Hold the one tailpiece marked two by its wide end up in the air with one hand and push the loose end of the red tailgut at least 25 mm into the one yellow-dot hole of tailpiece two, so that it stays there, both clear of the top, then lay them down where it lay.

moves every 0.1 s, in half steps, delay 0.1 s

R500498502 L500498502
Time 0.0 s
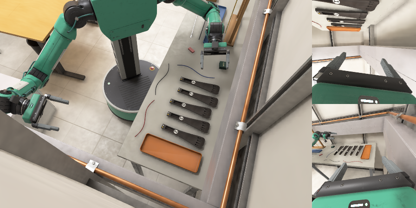C562 R405693340595530487488496401110e338737417 L572713413491524403596478485110e588740549

R500494502 L500494502
R499482502e501484498 L500484502e500486498
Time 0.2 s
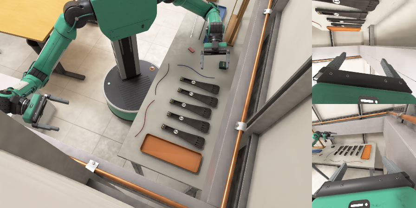C562 R406693340595530487488496401110e338737416 L572713413491524403596478485110e589740549

R499468502e502468500 L499468502e500470500
R499454504e500456500 L499454504e500458498
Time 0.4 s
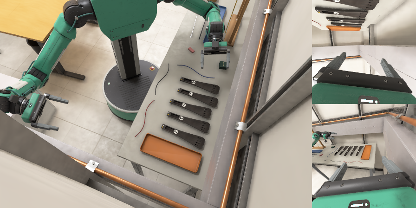C562 R405690340595530487488496401110e338733416 L572709413491524403596478485110e589737549

R501446504e499452496 L499446504e505454495
R500446502e501452494 L500446502e505454495
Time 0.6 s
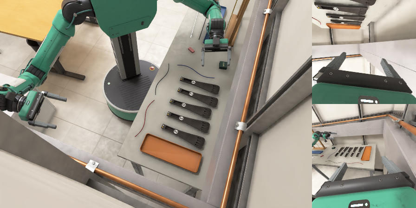C562 R405684340595530487488496401110e337728416 L572704413491524403596478485110e589732549

R500452502e501456498 L500454502e501456498
R500454502e501456498 L500456502e500458498
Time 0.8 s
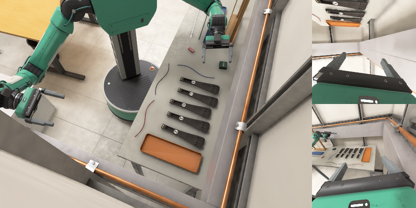C562 R405679340595530487488496401110e337723416 L572699413491524403596478485110e589727548

R499456502e500458500 L500456502e500458498
R499456502e500456500 L500456502e501458498
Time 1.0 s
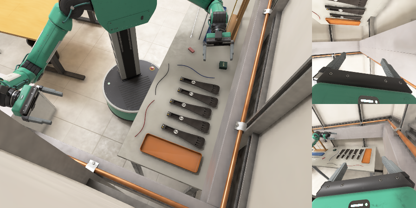C562 R405675340595530487488496401110e337719416 L572694413491524403596478485110e589723548

R500458502e500458500 L499458502e500458498
R500456502e501458498 L499456502e500458498
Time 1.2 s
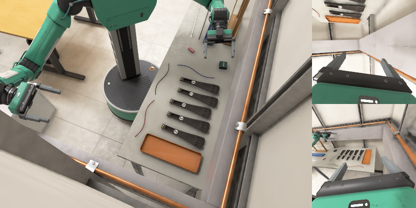C562 R405670340595530487488496401110e337714416 L572690413491524403596478485110e589718548

R501456504e502458500 L500456502e500458500
R499464504e503462503 L500466502e497460503
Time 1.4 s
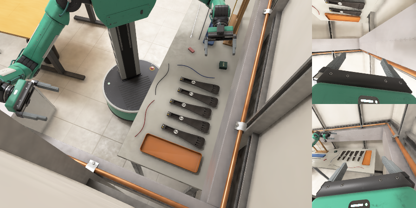C562 R405666340595530487488496401110e337710416 L572685413491524403596478485110e589714548

R499480502e503476503 L500480502e495472503
R500492502
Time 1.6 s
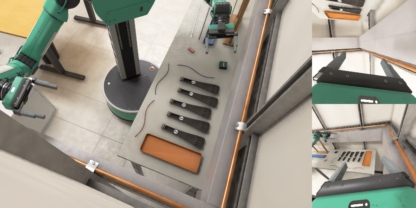C562 R405663340595530487488496401110e338707417 L572683413491524403596478485110e588710549

hold
hold
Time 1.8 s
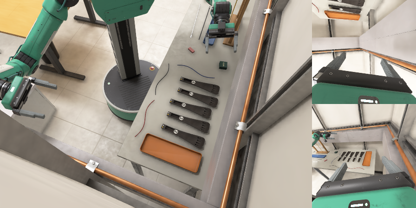C562 R406664340595530487488496401110e338707417 L572683413491524403596478485110e588710549

R499496502
hold
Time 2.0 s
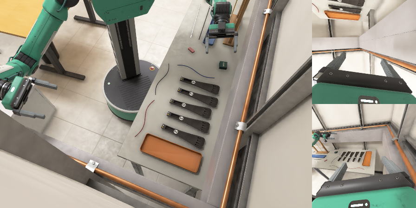C562 R406664340595530487488496401110e338707417 L572683413491524403596478485110e588710549

R507504513500500500460 L489496496500500500461
R525514527500500500460 L473494480
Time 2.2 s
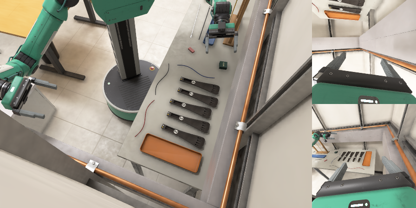C562 R406664341595530487488496401109e338707417 L571683412491524403596478485100e588711548

R544528545498498500460 L452490460
R558542564499496502460 L433486444
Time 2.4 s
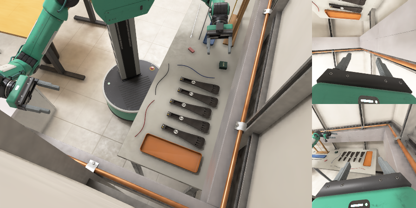C562 R410667345595530487488496401070e338710420 L567682408491525403596478485071e587715541

R567550577497488507460 L421484434
R571552582495476512479 L416484433
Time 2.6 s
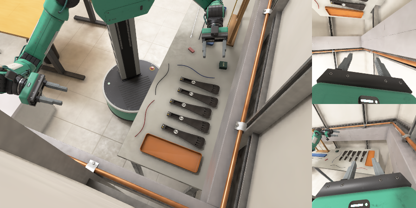C562 R418672353594532490492495400030e339714424 L558681401491524403596478486071e584721528

R569552582492468516500e515514501 L419484435
R571556584492464518500 L418484433
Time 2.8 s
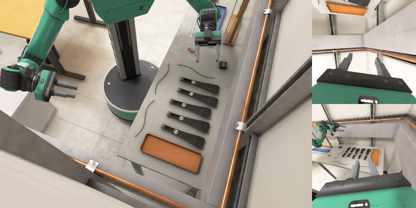C562 R425678361593537500503492400028e340716425 L550679394491524403596478486071e580725515

R572558580492464518500 L423486436501504496500
R572560571492464518500 L434492446507508488500
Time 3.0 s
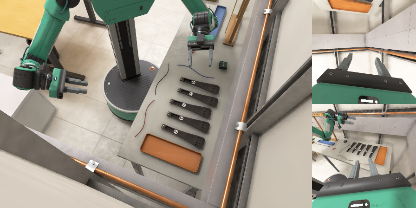C562 R433685369589544510516490402028e342717424 L542678387491525404596477485071e575727502

R572564563490464519500 L450502454512512481500
R577568556490464519500e544510467 L462508460515516476500
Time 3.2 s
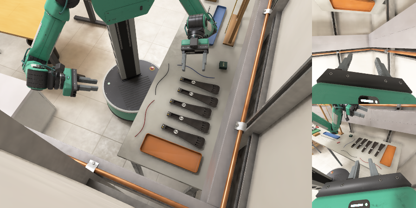C562 R441692375584550520530488405028e344717422 L536678381489530405594471480071e575725493

R578570543492466518500e557514462 L468516462516518474500
R578572533492466518500e564512458 L475520463518518473500
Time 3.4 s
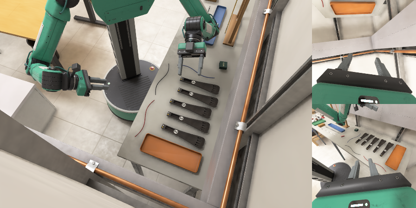C562 R449699380578556529542488410028e350719418 L532680377486537408589463472071e577720487

R578576525490466519500e572510456 L481526463518518473500
R576578519490466519500 L485532464518518473500
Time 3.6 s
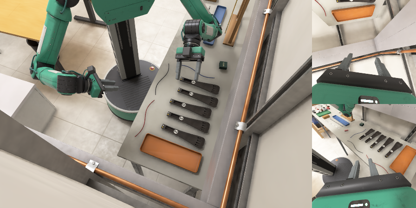C562 R457708382569562536554488417028e357720414 L530683372485544412583457464071e578716482

R575576515492466518500 L492536467516518474500
R577576515492466518500 L498540467516518474500
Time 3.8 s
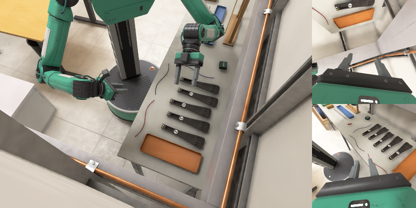C562 R465716384560568543565490425028e365721409 L529687368484551416576452456071e579713478

R577578515490466519500 L505542470518518473500
R575580513490466519500e583490462 L508544473518518473500
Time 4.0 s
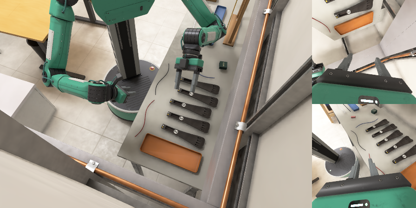C562 R474725385549573548575493434028e375721405 L530692365484558420568448448071e580709475

R568582511490466517500e575480460 L511544475518518473500
R558584509490468517500 L513544476518518473500
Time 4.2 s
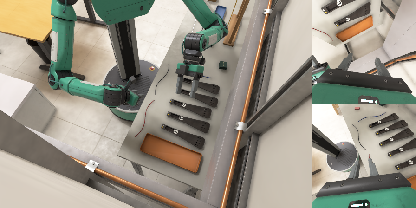C562 R481734386538577551583496444028e383719401 L531697362485565426559445440071e581706472

R545580508493476514500 L513544476518518473500
R528566506496488507500 L515544476516518474500
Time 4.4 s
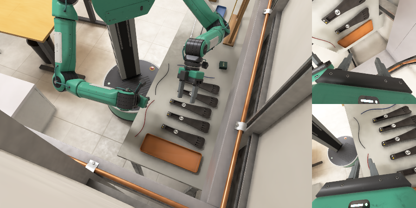C562 R487743387528580553588500453028e390718399 L533702359487571431549444433071e581703469

R513546503 L511540479515516476500
R502528501498500500500 L508530484511512479500
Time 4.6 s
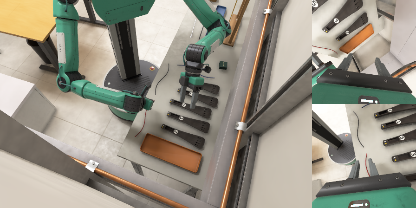C562 R488748387527581552589500454028e392719400 L534706356490576436539444427071e581700466

R498512500 L506518492509508486500
R499504502 L503508497
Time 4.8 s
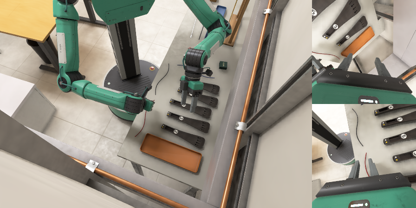C562 R488750387526581552589500454028e392719400 L535709355492579439534445424071e581699465

hold
hold
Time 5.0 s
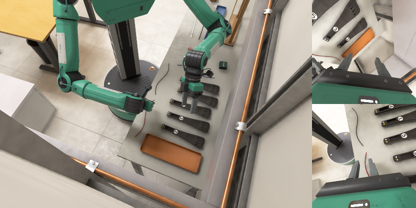C562 R488750387527581552589500454028e392720400 L535709355493579440533445424071e581698464

hold
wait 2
R499496502 L497496505
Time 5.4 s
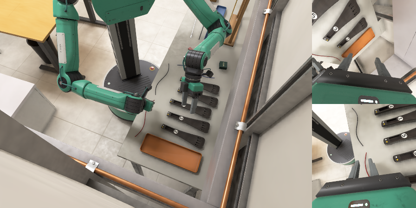C562 R488750387527581552589500454028e392720400 L535709355492579439533445424071e581698464

hold
hold
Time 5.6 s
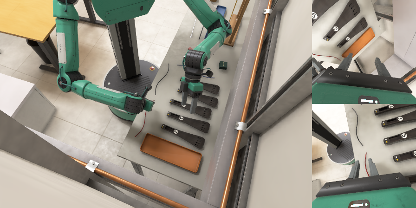C562 R488750387527581552589500454028e392719400 L535709355492579439533445424071e581698464

hold
R496526501
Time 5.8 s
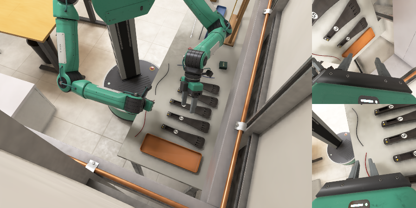C562 R488750387527581552589500454028e392719400 L535709355492579439533445424071e581698464

R496552499
R496556499
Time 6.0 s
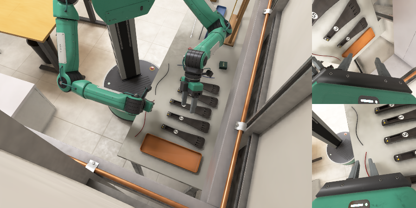C562 R488756387527581552589500454028e391721401 L535709355492579439533445424071e581699464

R498540499500500498492
R498530500
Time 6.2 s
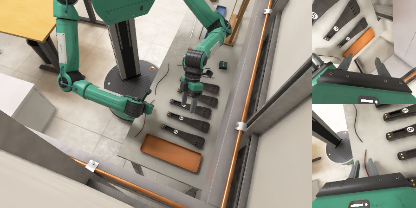C562 R488760386527581552589500454020e391722402 L535709355492579439533445424071e581698464

R499522502
R499512502
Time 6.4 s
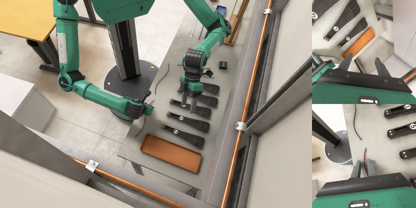C562 R488763386527581552589500454020e391722403 L535709355492579439533445424071e581698464

hold
R499500502500500500480
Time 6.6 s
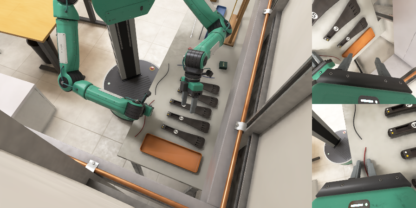C562 R487763386527581552589500454020e391722403 L535709355492579439533445424071e581698464

hold
R500500502
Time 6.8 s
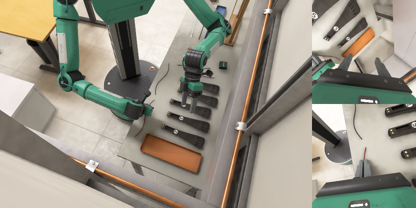C562 R487763386527581552589500454002e391722403 L535709355492579439533445424071e581698464

hold
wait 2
R500490502e507502503 L503508495503504495500
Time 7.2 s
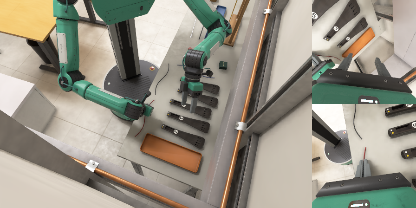C562 R487763386527581552589500454002e391722403 L535709355492579439533445424071e581699464

R500476502498502500500 L506520490507508488500
R500458502498504500500 L510532483512512481500
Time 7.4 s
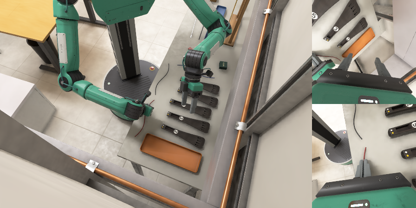C562 R487762386527581552589500454002e391722403 L535710354493580441531445422071e580697463

R500444500500508500500 L514536480515516476500
R501442498502520500500 L517540477518518473500
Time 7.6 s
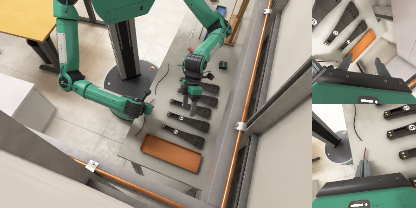C562 R488757386528581551588500452002e390721402 L537714352497583445523447418071e579695460

R501448498502532500500 L517542475518518473500
R500454498500536500500 L515542476516516472500
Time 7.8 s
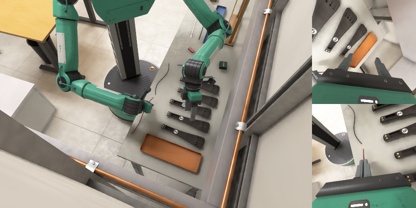C562 R488752386532581549583500445002e388721402 L539719349501587451512451413071e577693456

R499454496500536500500 L515540478516516472500
R496454493500538500500e480506511 L518540479516516474500
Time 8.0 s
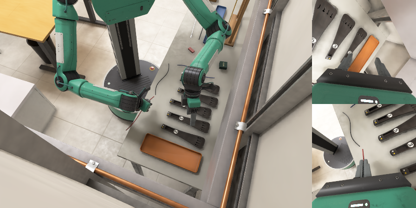C562 R488747385539581544575500434002e385721403 L540724347508590456502456410071e575690452

R495456489500538500500 L517540477516516474500
R491458488500536498500 L520542479516518474500
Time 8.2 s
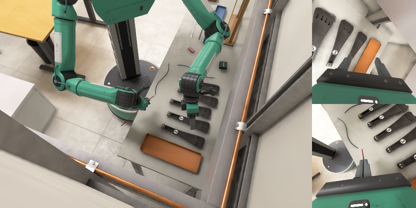C562 R487742384544581538565500424002e382722404 L542728344514591461492462408071e571689449

R488458484500536498500 L520540479516518474500
R486460485500538500500 L520542481516516474500
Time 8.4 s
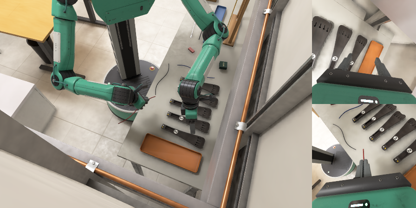C562 R486738383550581532555500416002e379722405 L544733342520592466483469406071e568687445

R483460481500538500500 L518540481516516474500
R481462482500536500500 L521542483516518474500
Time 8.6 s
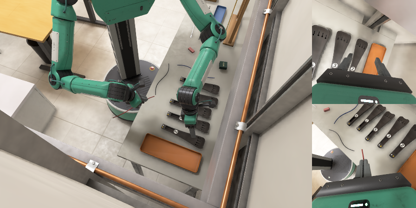C562 R485734381553581525542500409002e377722406 L547738339528592471475477406071e564686442

R480464478500536500500 L523540484516518474500
R478466476500536500500e485502508 L523540486516516474500
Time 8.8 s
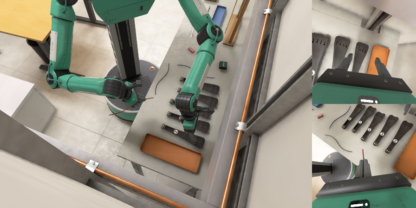C562 R483730378556581517530500404002e374721406 L549742337535590474466486407071e559685438

R476468477500536500500 L522540489515514476500
R474470475500538500500 L520538491508510484500
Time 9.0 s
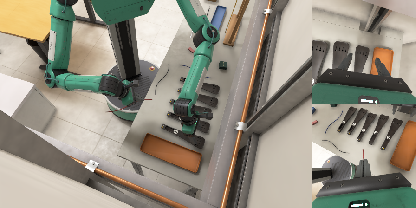C562 R480726376558581510517500401002e372722407 L551747335542588478460496408071e553684436

R474470475500538500500 L517534494
R476472477500536500500 L514526497
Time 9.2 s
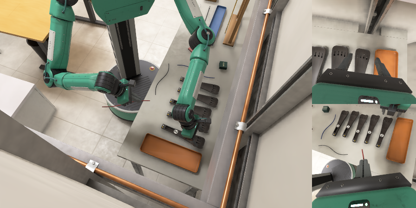C562 R477723372559581502503500400002e370721408 L553751334545587479457500409071e551685435

R478474476498532500500 L510520498
R482480484498524500500 L506512499
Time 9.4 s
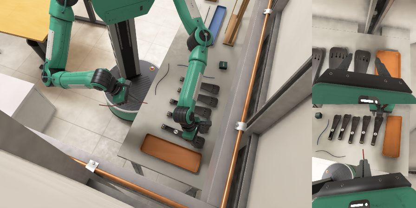C562 R475721370559580494490500401002e368721408 L555754333545587479457500410071e549686434

R488486491500516500500 L502506501
R495492497500508500500
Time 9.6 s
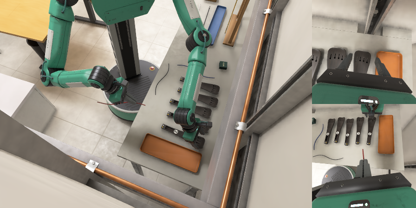C562 R473719368558580489482500402002e368721408 L555755333545587479457500409071e548686434

hold
hold
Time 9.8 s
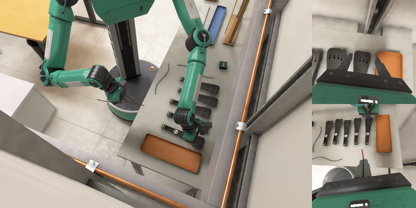C562 R472718368558581488479500402002e368721408 L555755333545587479457500410071e548686434

L501498504
R500498502
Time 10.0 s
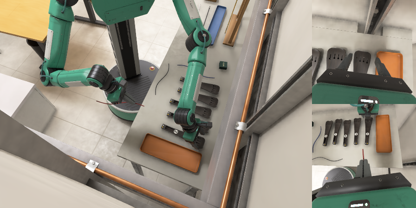C562 R472718368558581488480500402002e368721408 L555755333545587479457500410071e549686434

hold
hold
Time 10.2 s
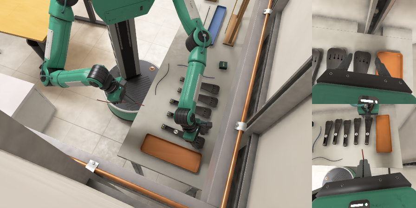C562 R472718368558581488480500402002e368721408 L555755333545587479457500410071e549686434

R503498503 L503498503
hold
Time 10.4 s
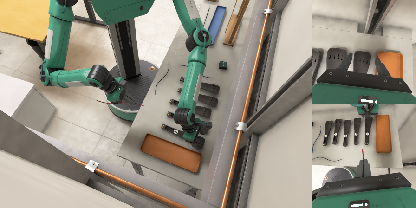C562 R472718368558581488480500402002e368721408 L555755333545587479457500410071e549686434

hold
hold
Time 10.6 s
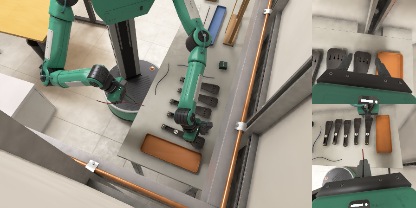C562 R473718368558581488480500402002e368721408 L556756333545587479457500410071e549686434

hold
hold
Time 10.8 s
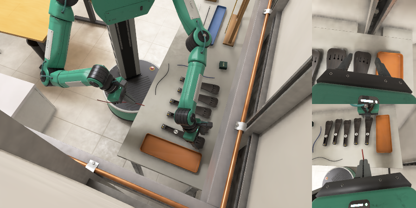C562 R472718368558581488480500402002e368721408 L556756333545587479457500410071e549686434

hold
hold
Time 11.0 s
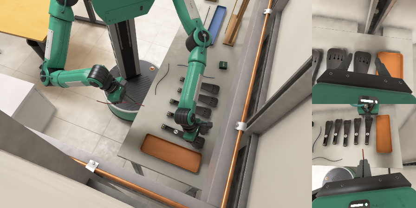C562 R472718368558581488480500402002e368721408 L556756333545587479457500410071e549686434

hold
hold
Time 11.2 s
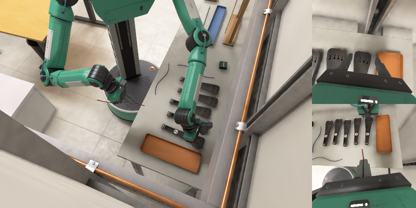C562 R472718368558581488480500402002e368721408 L556756333545587479457500410071e549686434

hold
hold
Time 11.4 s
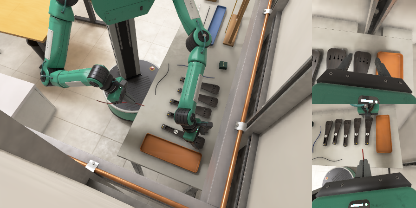C562 R472718368558581488480500402002e368721408 L556756333545587479457500410071e549686434

L507516504
L511534504500498500500
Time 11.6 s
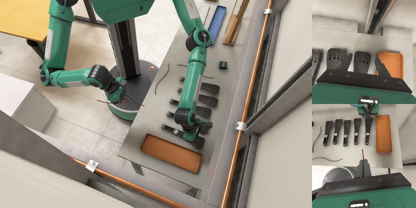C562 R472718368558581488480500402002e368721408 L556756333545587478457500410071e548687434

L509538504
L502530501
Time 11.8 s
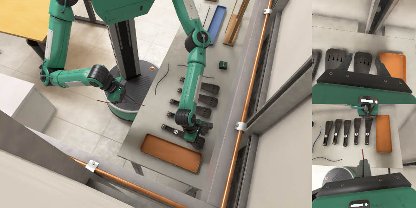C562 R473718368558581488480500402002e368721408 L557760333545587479458500409071e545688434

L499516504
hold
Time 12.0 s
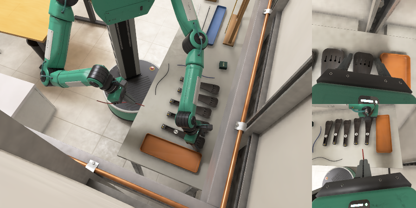C562 R472718368558581488480500402002e368721408 L557763333545587479458500409071e544689433

L501500504
L501500504500498500460
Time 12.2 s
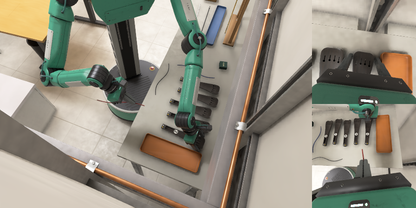C562 R472718368558580488480500402002e368721408 L557763333546587479458500409071e543689433

L501500504500498500460
L500500502498500500460
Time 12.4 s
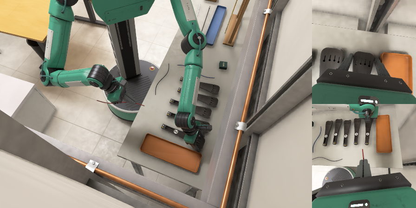C562 R472718368558580488480500402002e368721408 L557763333546586480459500409060e543689433

L501500504498500500490
L503500503500500500490
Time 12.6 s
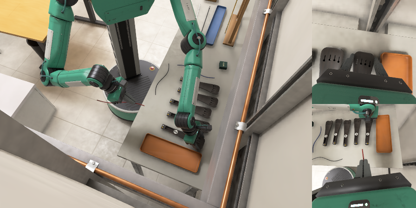C562 R472718368558580488480500402002e368721408 L557763333546586479459500409060e543689433

L503500503500500500490
hold
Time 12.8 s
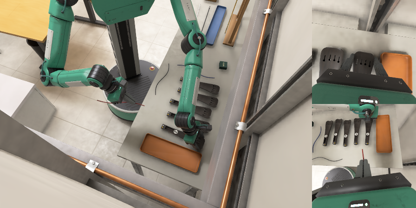C562 R472718368558581488480500402002e368721408 L557763333546586480459500409060e543689433

hold
hold
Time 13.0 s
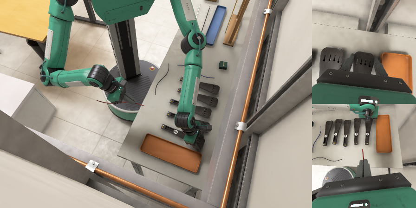C562 R472718368558580488480500402002e368721408 L557763333546586479459500409060e543689433

L501500504
hold
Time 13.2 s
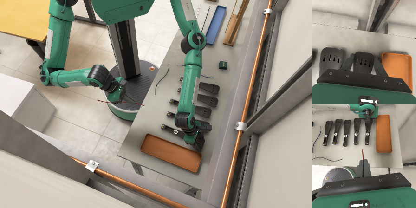C562 R472718368558580488480500402002e368721408 L557763333546586479459500409060e543689433

hold
L501500504500500500510
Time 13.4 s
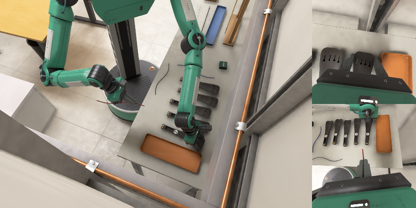C562 R472718368558581488480500402002e368721408 L557763333546586479459500409060e543689433

L501500504500500500508
hold
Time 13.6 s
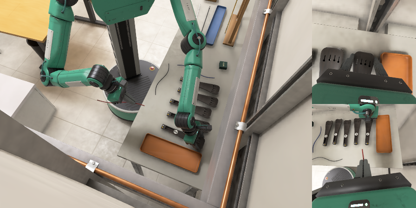C562 R472718368558580488480500402002e368721408 L557763333546586480459500409069e543689433

hold
L503498503
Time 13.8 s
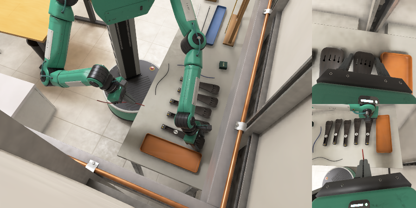C562 R472718368558580488480500402002e368721408 L557763333546586479459500409067e543689433

L505490503
L506486501
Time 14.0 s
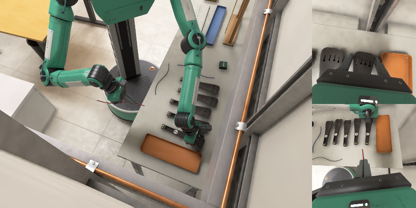C562 R472718368558580488480500402002e368721408 L557763333546586480459500409068e543689433

L504490501
L501500504
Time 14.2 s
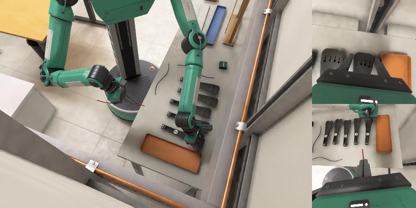C562 R473718368558581488480500402002e368721408 L558762333546586480459500409068e543688433

L501506506
L501508504
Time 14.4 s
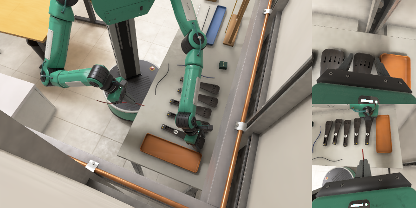C562 R472718368558581488480500402002e368721408 L558763333546586480459500409068e543688433

hold
hold
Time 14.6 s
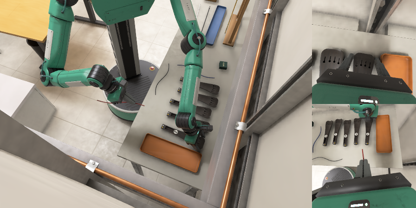C562 R472718368558580488480500402002e368721408 L558763333546586480459500409067e542688433

hold
L499502504500500500460
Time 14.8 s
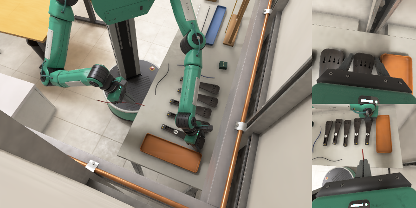C562 R472718368558581488480500402002e368721408 L558763333546586480459500409067e542688433

L499502504500500500460
L499502504500500500460
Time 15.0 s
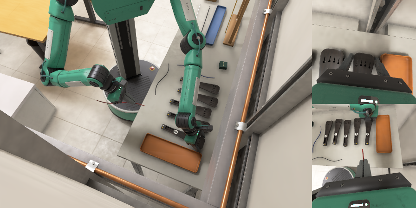C562 R472718368558581488480500402002e368721408 L558763333546586479459500409061e542688433

L501502504500500502490
L501502504500500502490
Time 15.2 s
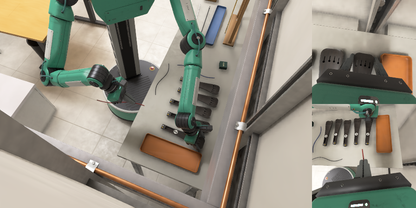C562 R472718368558580488480500402002e368721408 L558763333546586479459500409060e542688433

L501502504500500500490
hold
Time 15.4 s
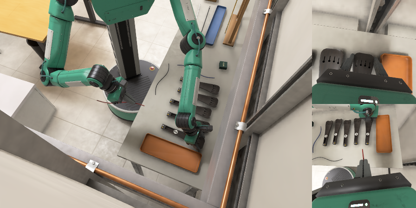C562 R472718368558580488480500402002e368721408 L558763333546586480459500409059e542688433

hold
hold
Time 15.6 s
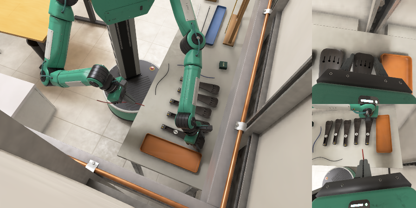C562 R472718368558580488480500402002e368721408 L558763333546586479459500409059e542688433

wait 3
R500498502499502494500 L501490504
R501498504497506486500 L501476506
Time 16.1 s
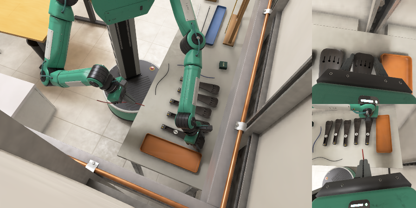C562 R472718368558580488480500402002e367721409 L558763333546586479459500409059e542688433

R499498506495508479500 L501448506e528492506
R499496506492510475500 L498426509498498500500e534484506
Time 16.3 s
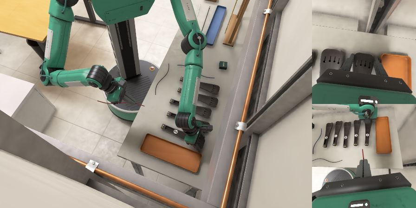C562 R472718368563576485477500403002e365723413 L558761333546586480459501409059e546688434

R499498506492510473500 L493404516500494500500
R499498504492510473500 L489394523500492500500
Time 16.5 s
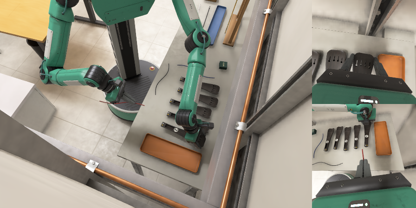C562 R472718368569570480473499404002e362726418 L557752333546586479460500409059e551685435

R499500504494508477500e489530550 L481392533500492500500
R501498504496506482500 L475400541502492500500
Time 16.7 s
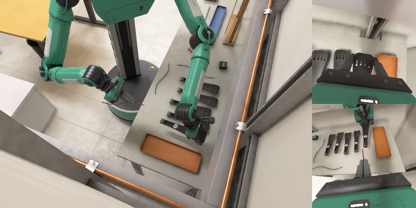C562 R472718368575562476470499405001e360729424 L556741336547586480462499407059e557681436

R500498502498504490500 L463408546502492500500
L455418544502492500500
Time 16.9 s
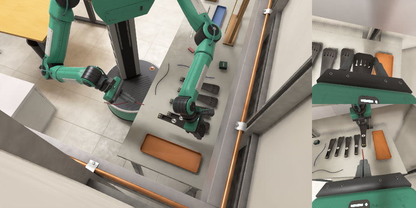C562 R472718368578558474468500405001e360730426 L553731340548586482465500406059e561678437

R500498502 L453442536
L459462526e501474494
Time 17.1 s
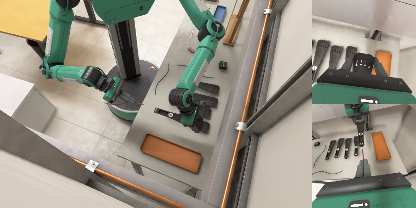C562 R472718368578557474468500405001e360730427 L547723344549586483467500406059e562676437

L471482517e499480494
L482490510e494490493
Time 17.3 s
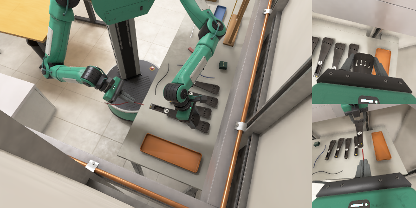C562 R472718368578557474468500405001e360730427 L543720347549586483467500406059e563673436

L491496506500500502500
hold
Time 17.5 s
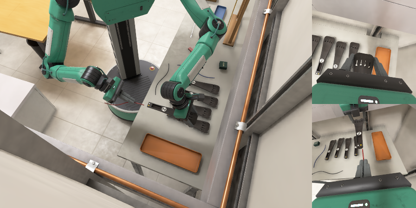C562 R472718368578557474468500405001e360730426 L542720347549586484467501406059e562673436

hold
hold
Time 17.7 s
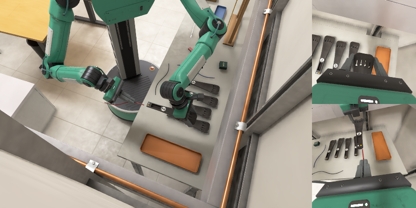C562 R472718368578557474468500405001e360730426 L542720347548586484467500406059e562673436

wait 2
R510502506498504499500
R516504508497508497500
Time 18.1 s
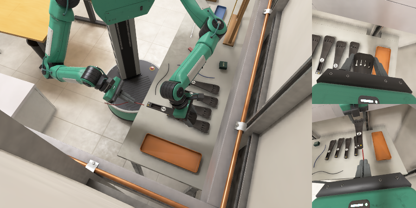C562 R473718368578557473467500406001e360731427 L542720347548586484467500406059e562673436

R514502507
hold
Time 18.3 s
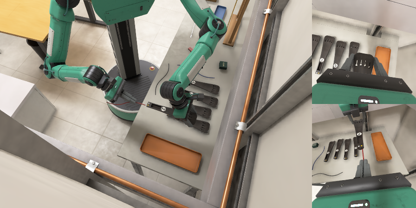C562 R474719369578556471465500406001e362732428 L542720347548586484467500406059e562673436

hold
R500498502
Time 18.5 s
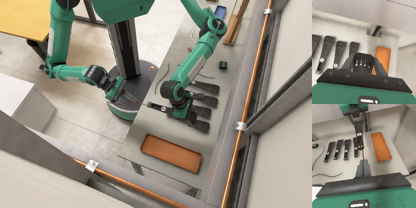C562 R474719369578556471465500406001e362732428 L542720347548586484467500406059e562673436

hold
hold
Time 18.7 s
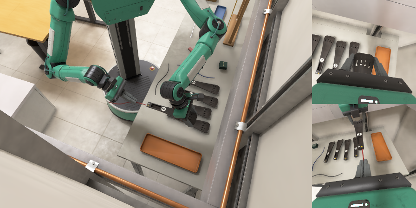C562 R474719369578556471465500406001e362732428 L542720347548586484467500406059e562673436

R502498501
R506500501
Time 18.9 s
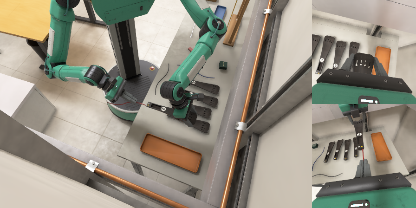C562 R474719369578556471465500406001e362732428 L542720347548586484467500406059e562673436

R510500500
R514498499
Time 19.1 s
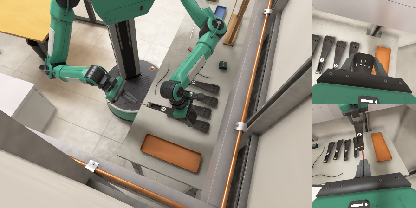C562 R475719368578556471465500406001e363732428 L542720347548586484467500406059e562673436

R518498496
R523498494
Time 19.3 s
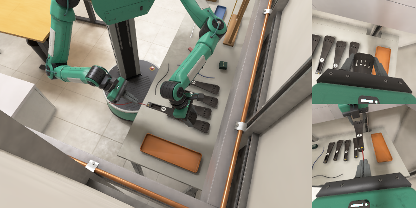C562 R477719368578556471465500406001e365733427 L542720347548586484467500406059e562673436

R525498494
R527498494
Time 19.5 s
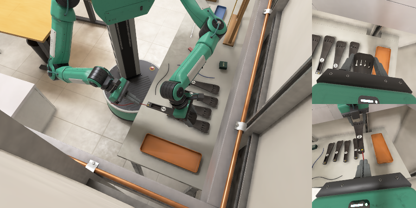C562 R480719367578556471465500406001e368733426 L542720347548586484467500406059e562673436

R525498494
R523496494
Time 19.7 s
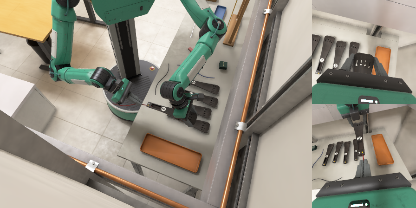C562 R483719366578556471465500406001e370733424 L542720347548586484467500406059e562673436

R516498496
hold
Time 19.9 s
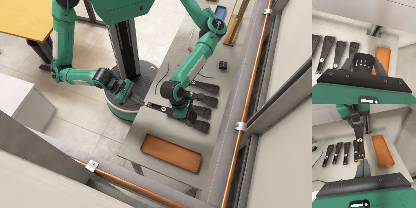C562 R484719365578556471465500406001e372733424 L542720347549586484467500406059e562673436

L499498502500500502500
hold
R501498504500500500531
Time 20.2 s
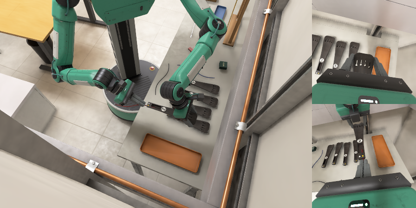C562 R484719365578556471465500406001e372733424 L542720347548586484467500406059e562673436

hold
hold
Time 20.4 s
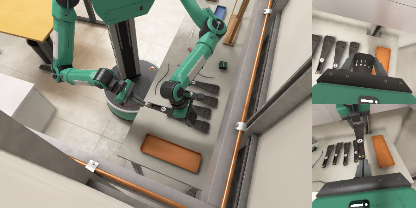C562 R484719365578556471465500406024e372733424 L542720347548586484467500406059e562673436

hold
R499494502
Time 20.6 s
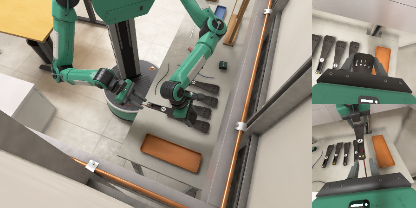C562 R485719365578556471465500406032e372733424 L542720347548586484467500406059e562673436

R489482507
R480466509
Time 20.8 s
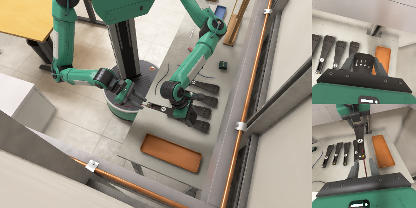C562 R484719365578556471465500406032e372733423 L542720347548586484467500406059e562673436

R464454515
R455450519
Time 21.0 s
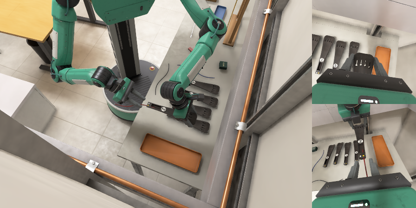C562 R482715366578556471465500406032e369732422 L542720347548586484467500406059e562673436

R469466516
hold
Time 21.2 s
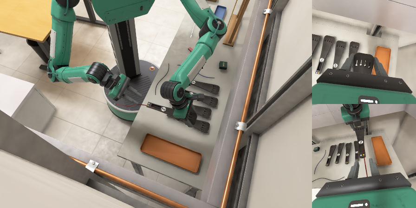C562 R477710368578556470465499406032e366730422 L542720347548586484467500406059e562673436

hold
hold
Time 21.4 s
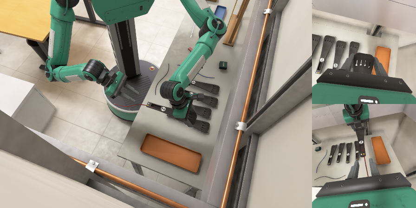C562 R476709368578556471465500406032e366730422 L542720347548586484467500406059e562673436

R486492510 L518504488500502500500
R465486517 L538512470500504500500
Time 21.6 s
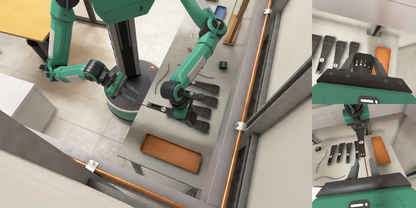C562 R476709368578556471465500406032e365730422 L542720347548586484467500406059e562673436

R446482523 L559522453499508502500
R437480529 L567534445499510502500
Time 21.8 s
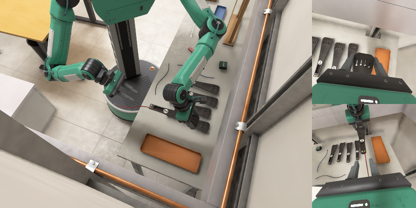C562 R471708370578556471465500406032e360729424 L547722342548586483465501406059e561673435

R431476531 L558558451499510502500
R433478530e441482530 L539580466498510500500
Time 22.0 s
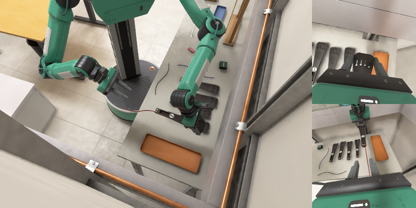C562 R464705373578556470465500406032e352726427 L554726336547587482462501407059e558673434

R444480525 L521600485498508500500
R459484520 L507604496
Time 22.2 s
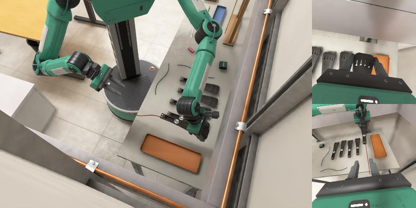C562 R457703376578556471465500406032e347725430 L558736333546586480459500409059e555678434

R480490513 L499602502
R493496506 L497594505
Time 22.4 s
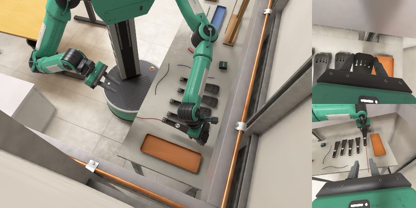C562 R453702378578556471465500406032e344723432 L558747333546586479459500409059e551682433

L497570505
L499548504
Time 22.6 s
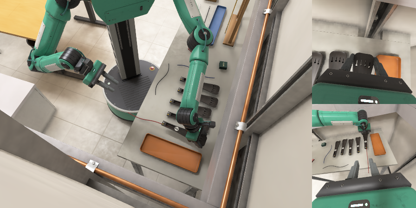C562 R453702378578556471465500406032e344723432 L558757333546587479459500409059e547686433

L499528504
L499518504
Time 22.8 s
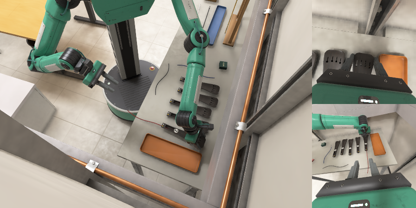C562 R453702378578556471465500406032e344723432 L558761333546587479458500409059e544687433

L501506504
hold
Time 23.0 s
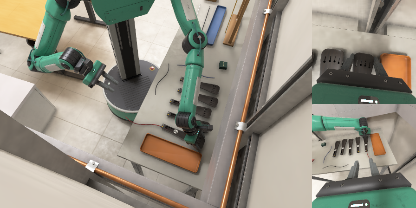C562 R453702378578556471465500406032e344723432 L558763333546586479458500409059e544688433

hold
L501498504500500500512
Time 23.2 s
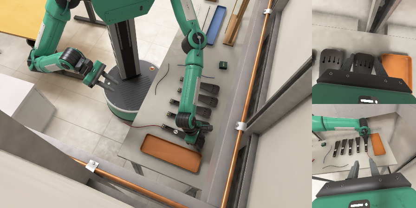C562 R453702378578556471465500406032e344723432 L558763333546587479458500409059e544688433

R501498504
hold
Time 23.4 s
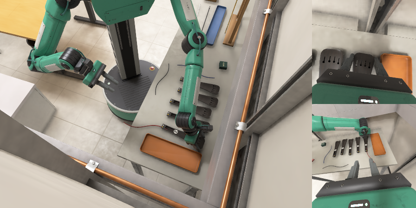C562 R453702378578556471465500406032e344723432 L558763333546586479458500409071e543688433

hold
L499496504
L499486504
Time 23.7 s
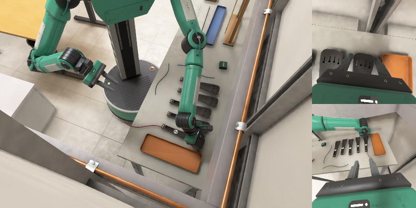C562 R453702378578556471465500406032e344723432 L558763333546586479458500409071e543688433

L499472504
L497450507
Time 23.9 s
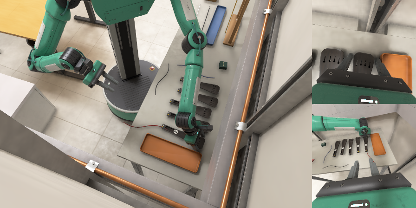C562 R453702378578556471465500406032e344723432 L557762333546586479458500409071e545687433

L490432511e532482505
L475412516e538476505
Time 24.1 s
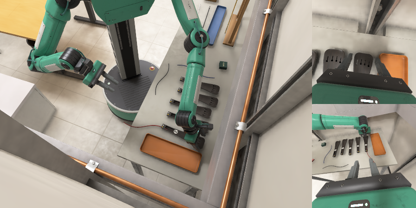C562 R453702378578556471465500406032e344723432 L557756333546586479458500409071e550684434

L464406521e534472504
L463414519
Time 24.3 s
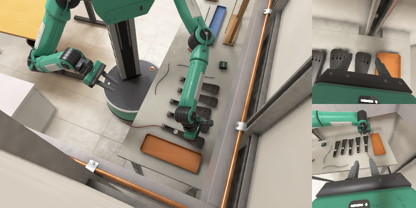C562 R453702378578556471465500406032e344723432 L554747335546586479458500409071e555681435

L471436517
L484464510
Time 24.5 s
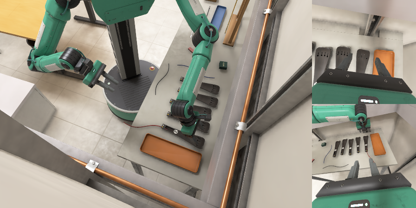C562 R453702378578556471465500406032e344723432 L550739336546586479458500409071e557679435

L495486505
hold
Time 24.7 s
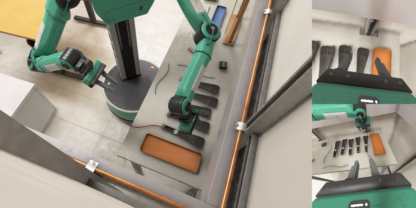C562 R453702378578556471465500406032e344723432 L548736337546586479458500409071e557678435

hold
hold
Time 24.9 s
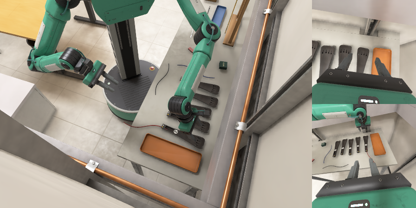C562 R453702378578556471465500406032e344723432 L548736337546587479458500409071e557678435

hold
hold
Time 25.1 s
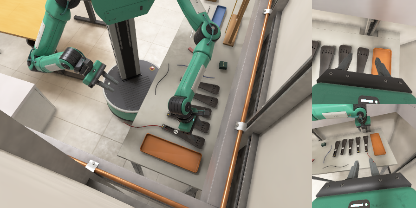C562 R453702378578556471465500406032e344723432 L548736337546587479458500409071e557678435

hold
hold
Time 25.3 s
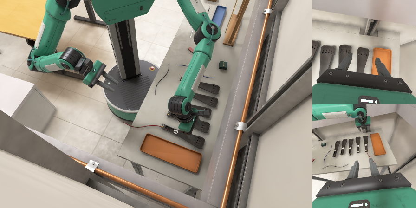C562 R453702378578556471465500406032e344723432 L548736337546587479458500409071e557678435

hold
hold
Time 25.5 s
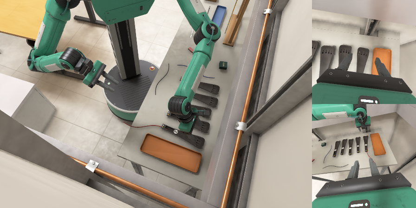C562 R453702378578556471465500406032e344723432 L548736337546587479458500409071e557678435

done
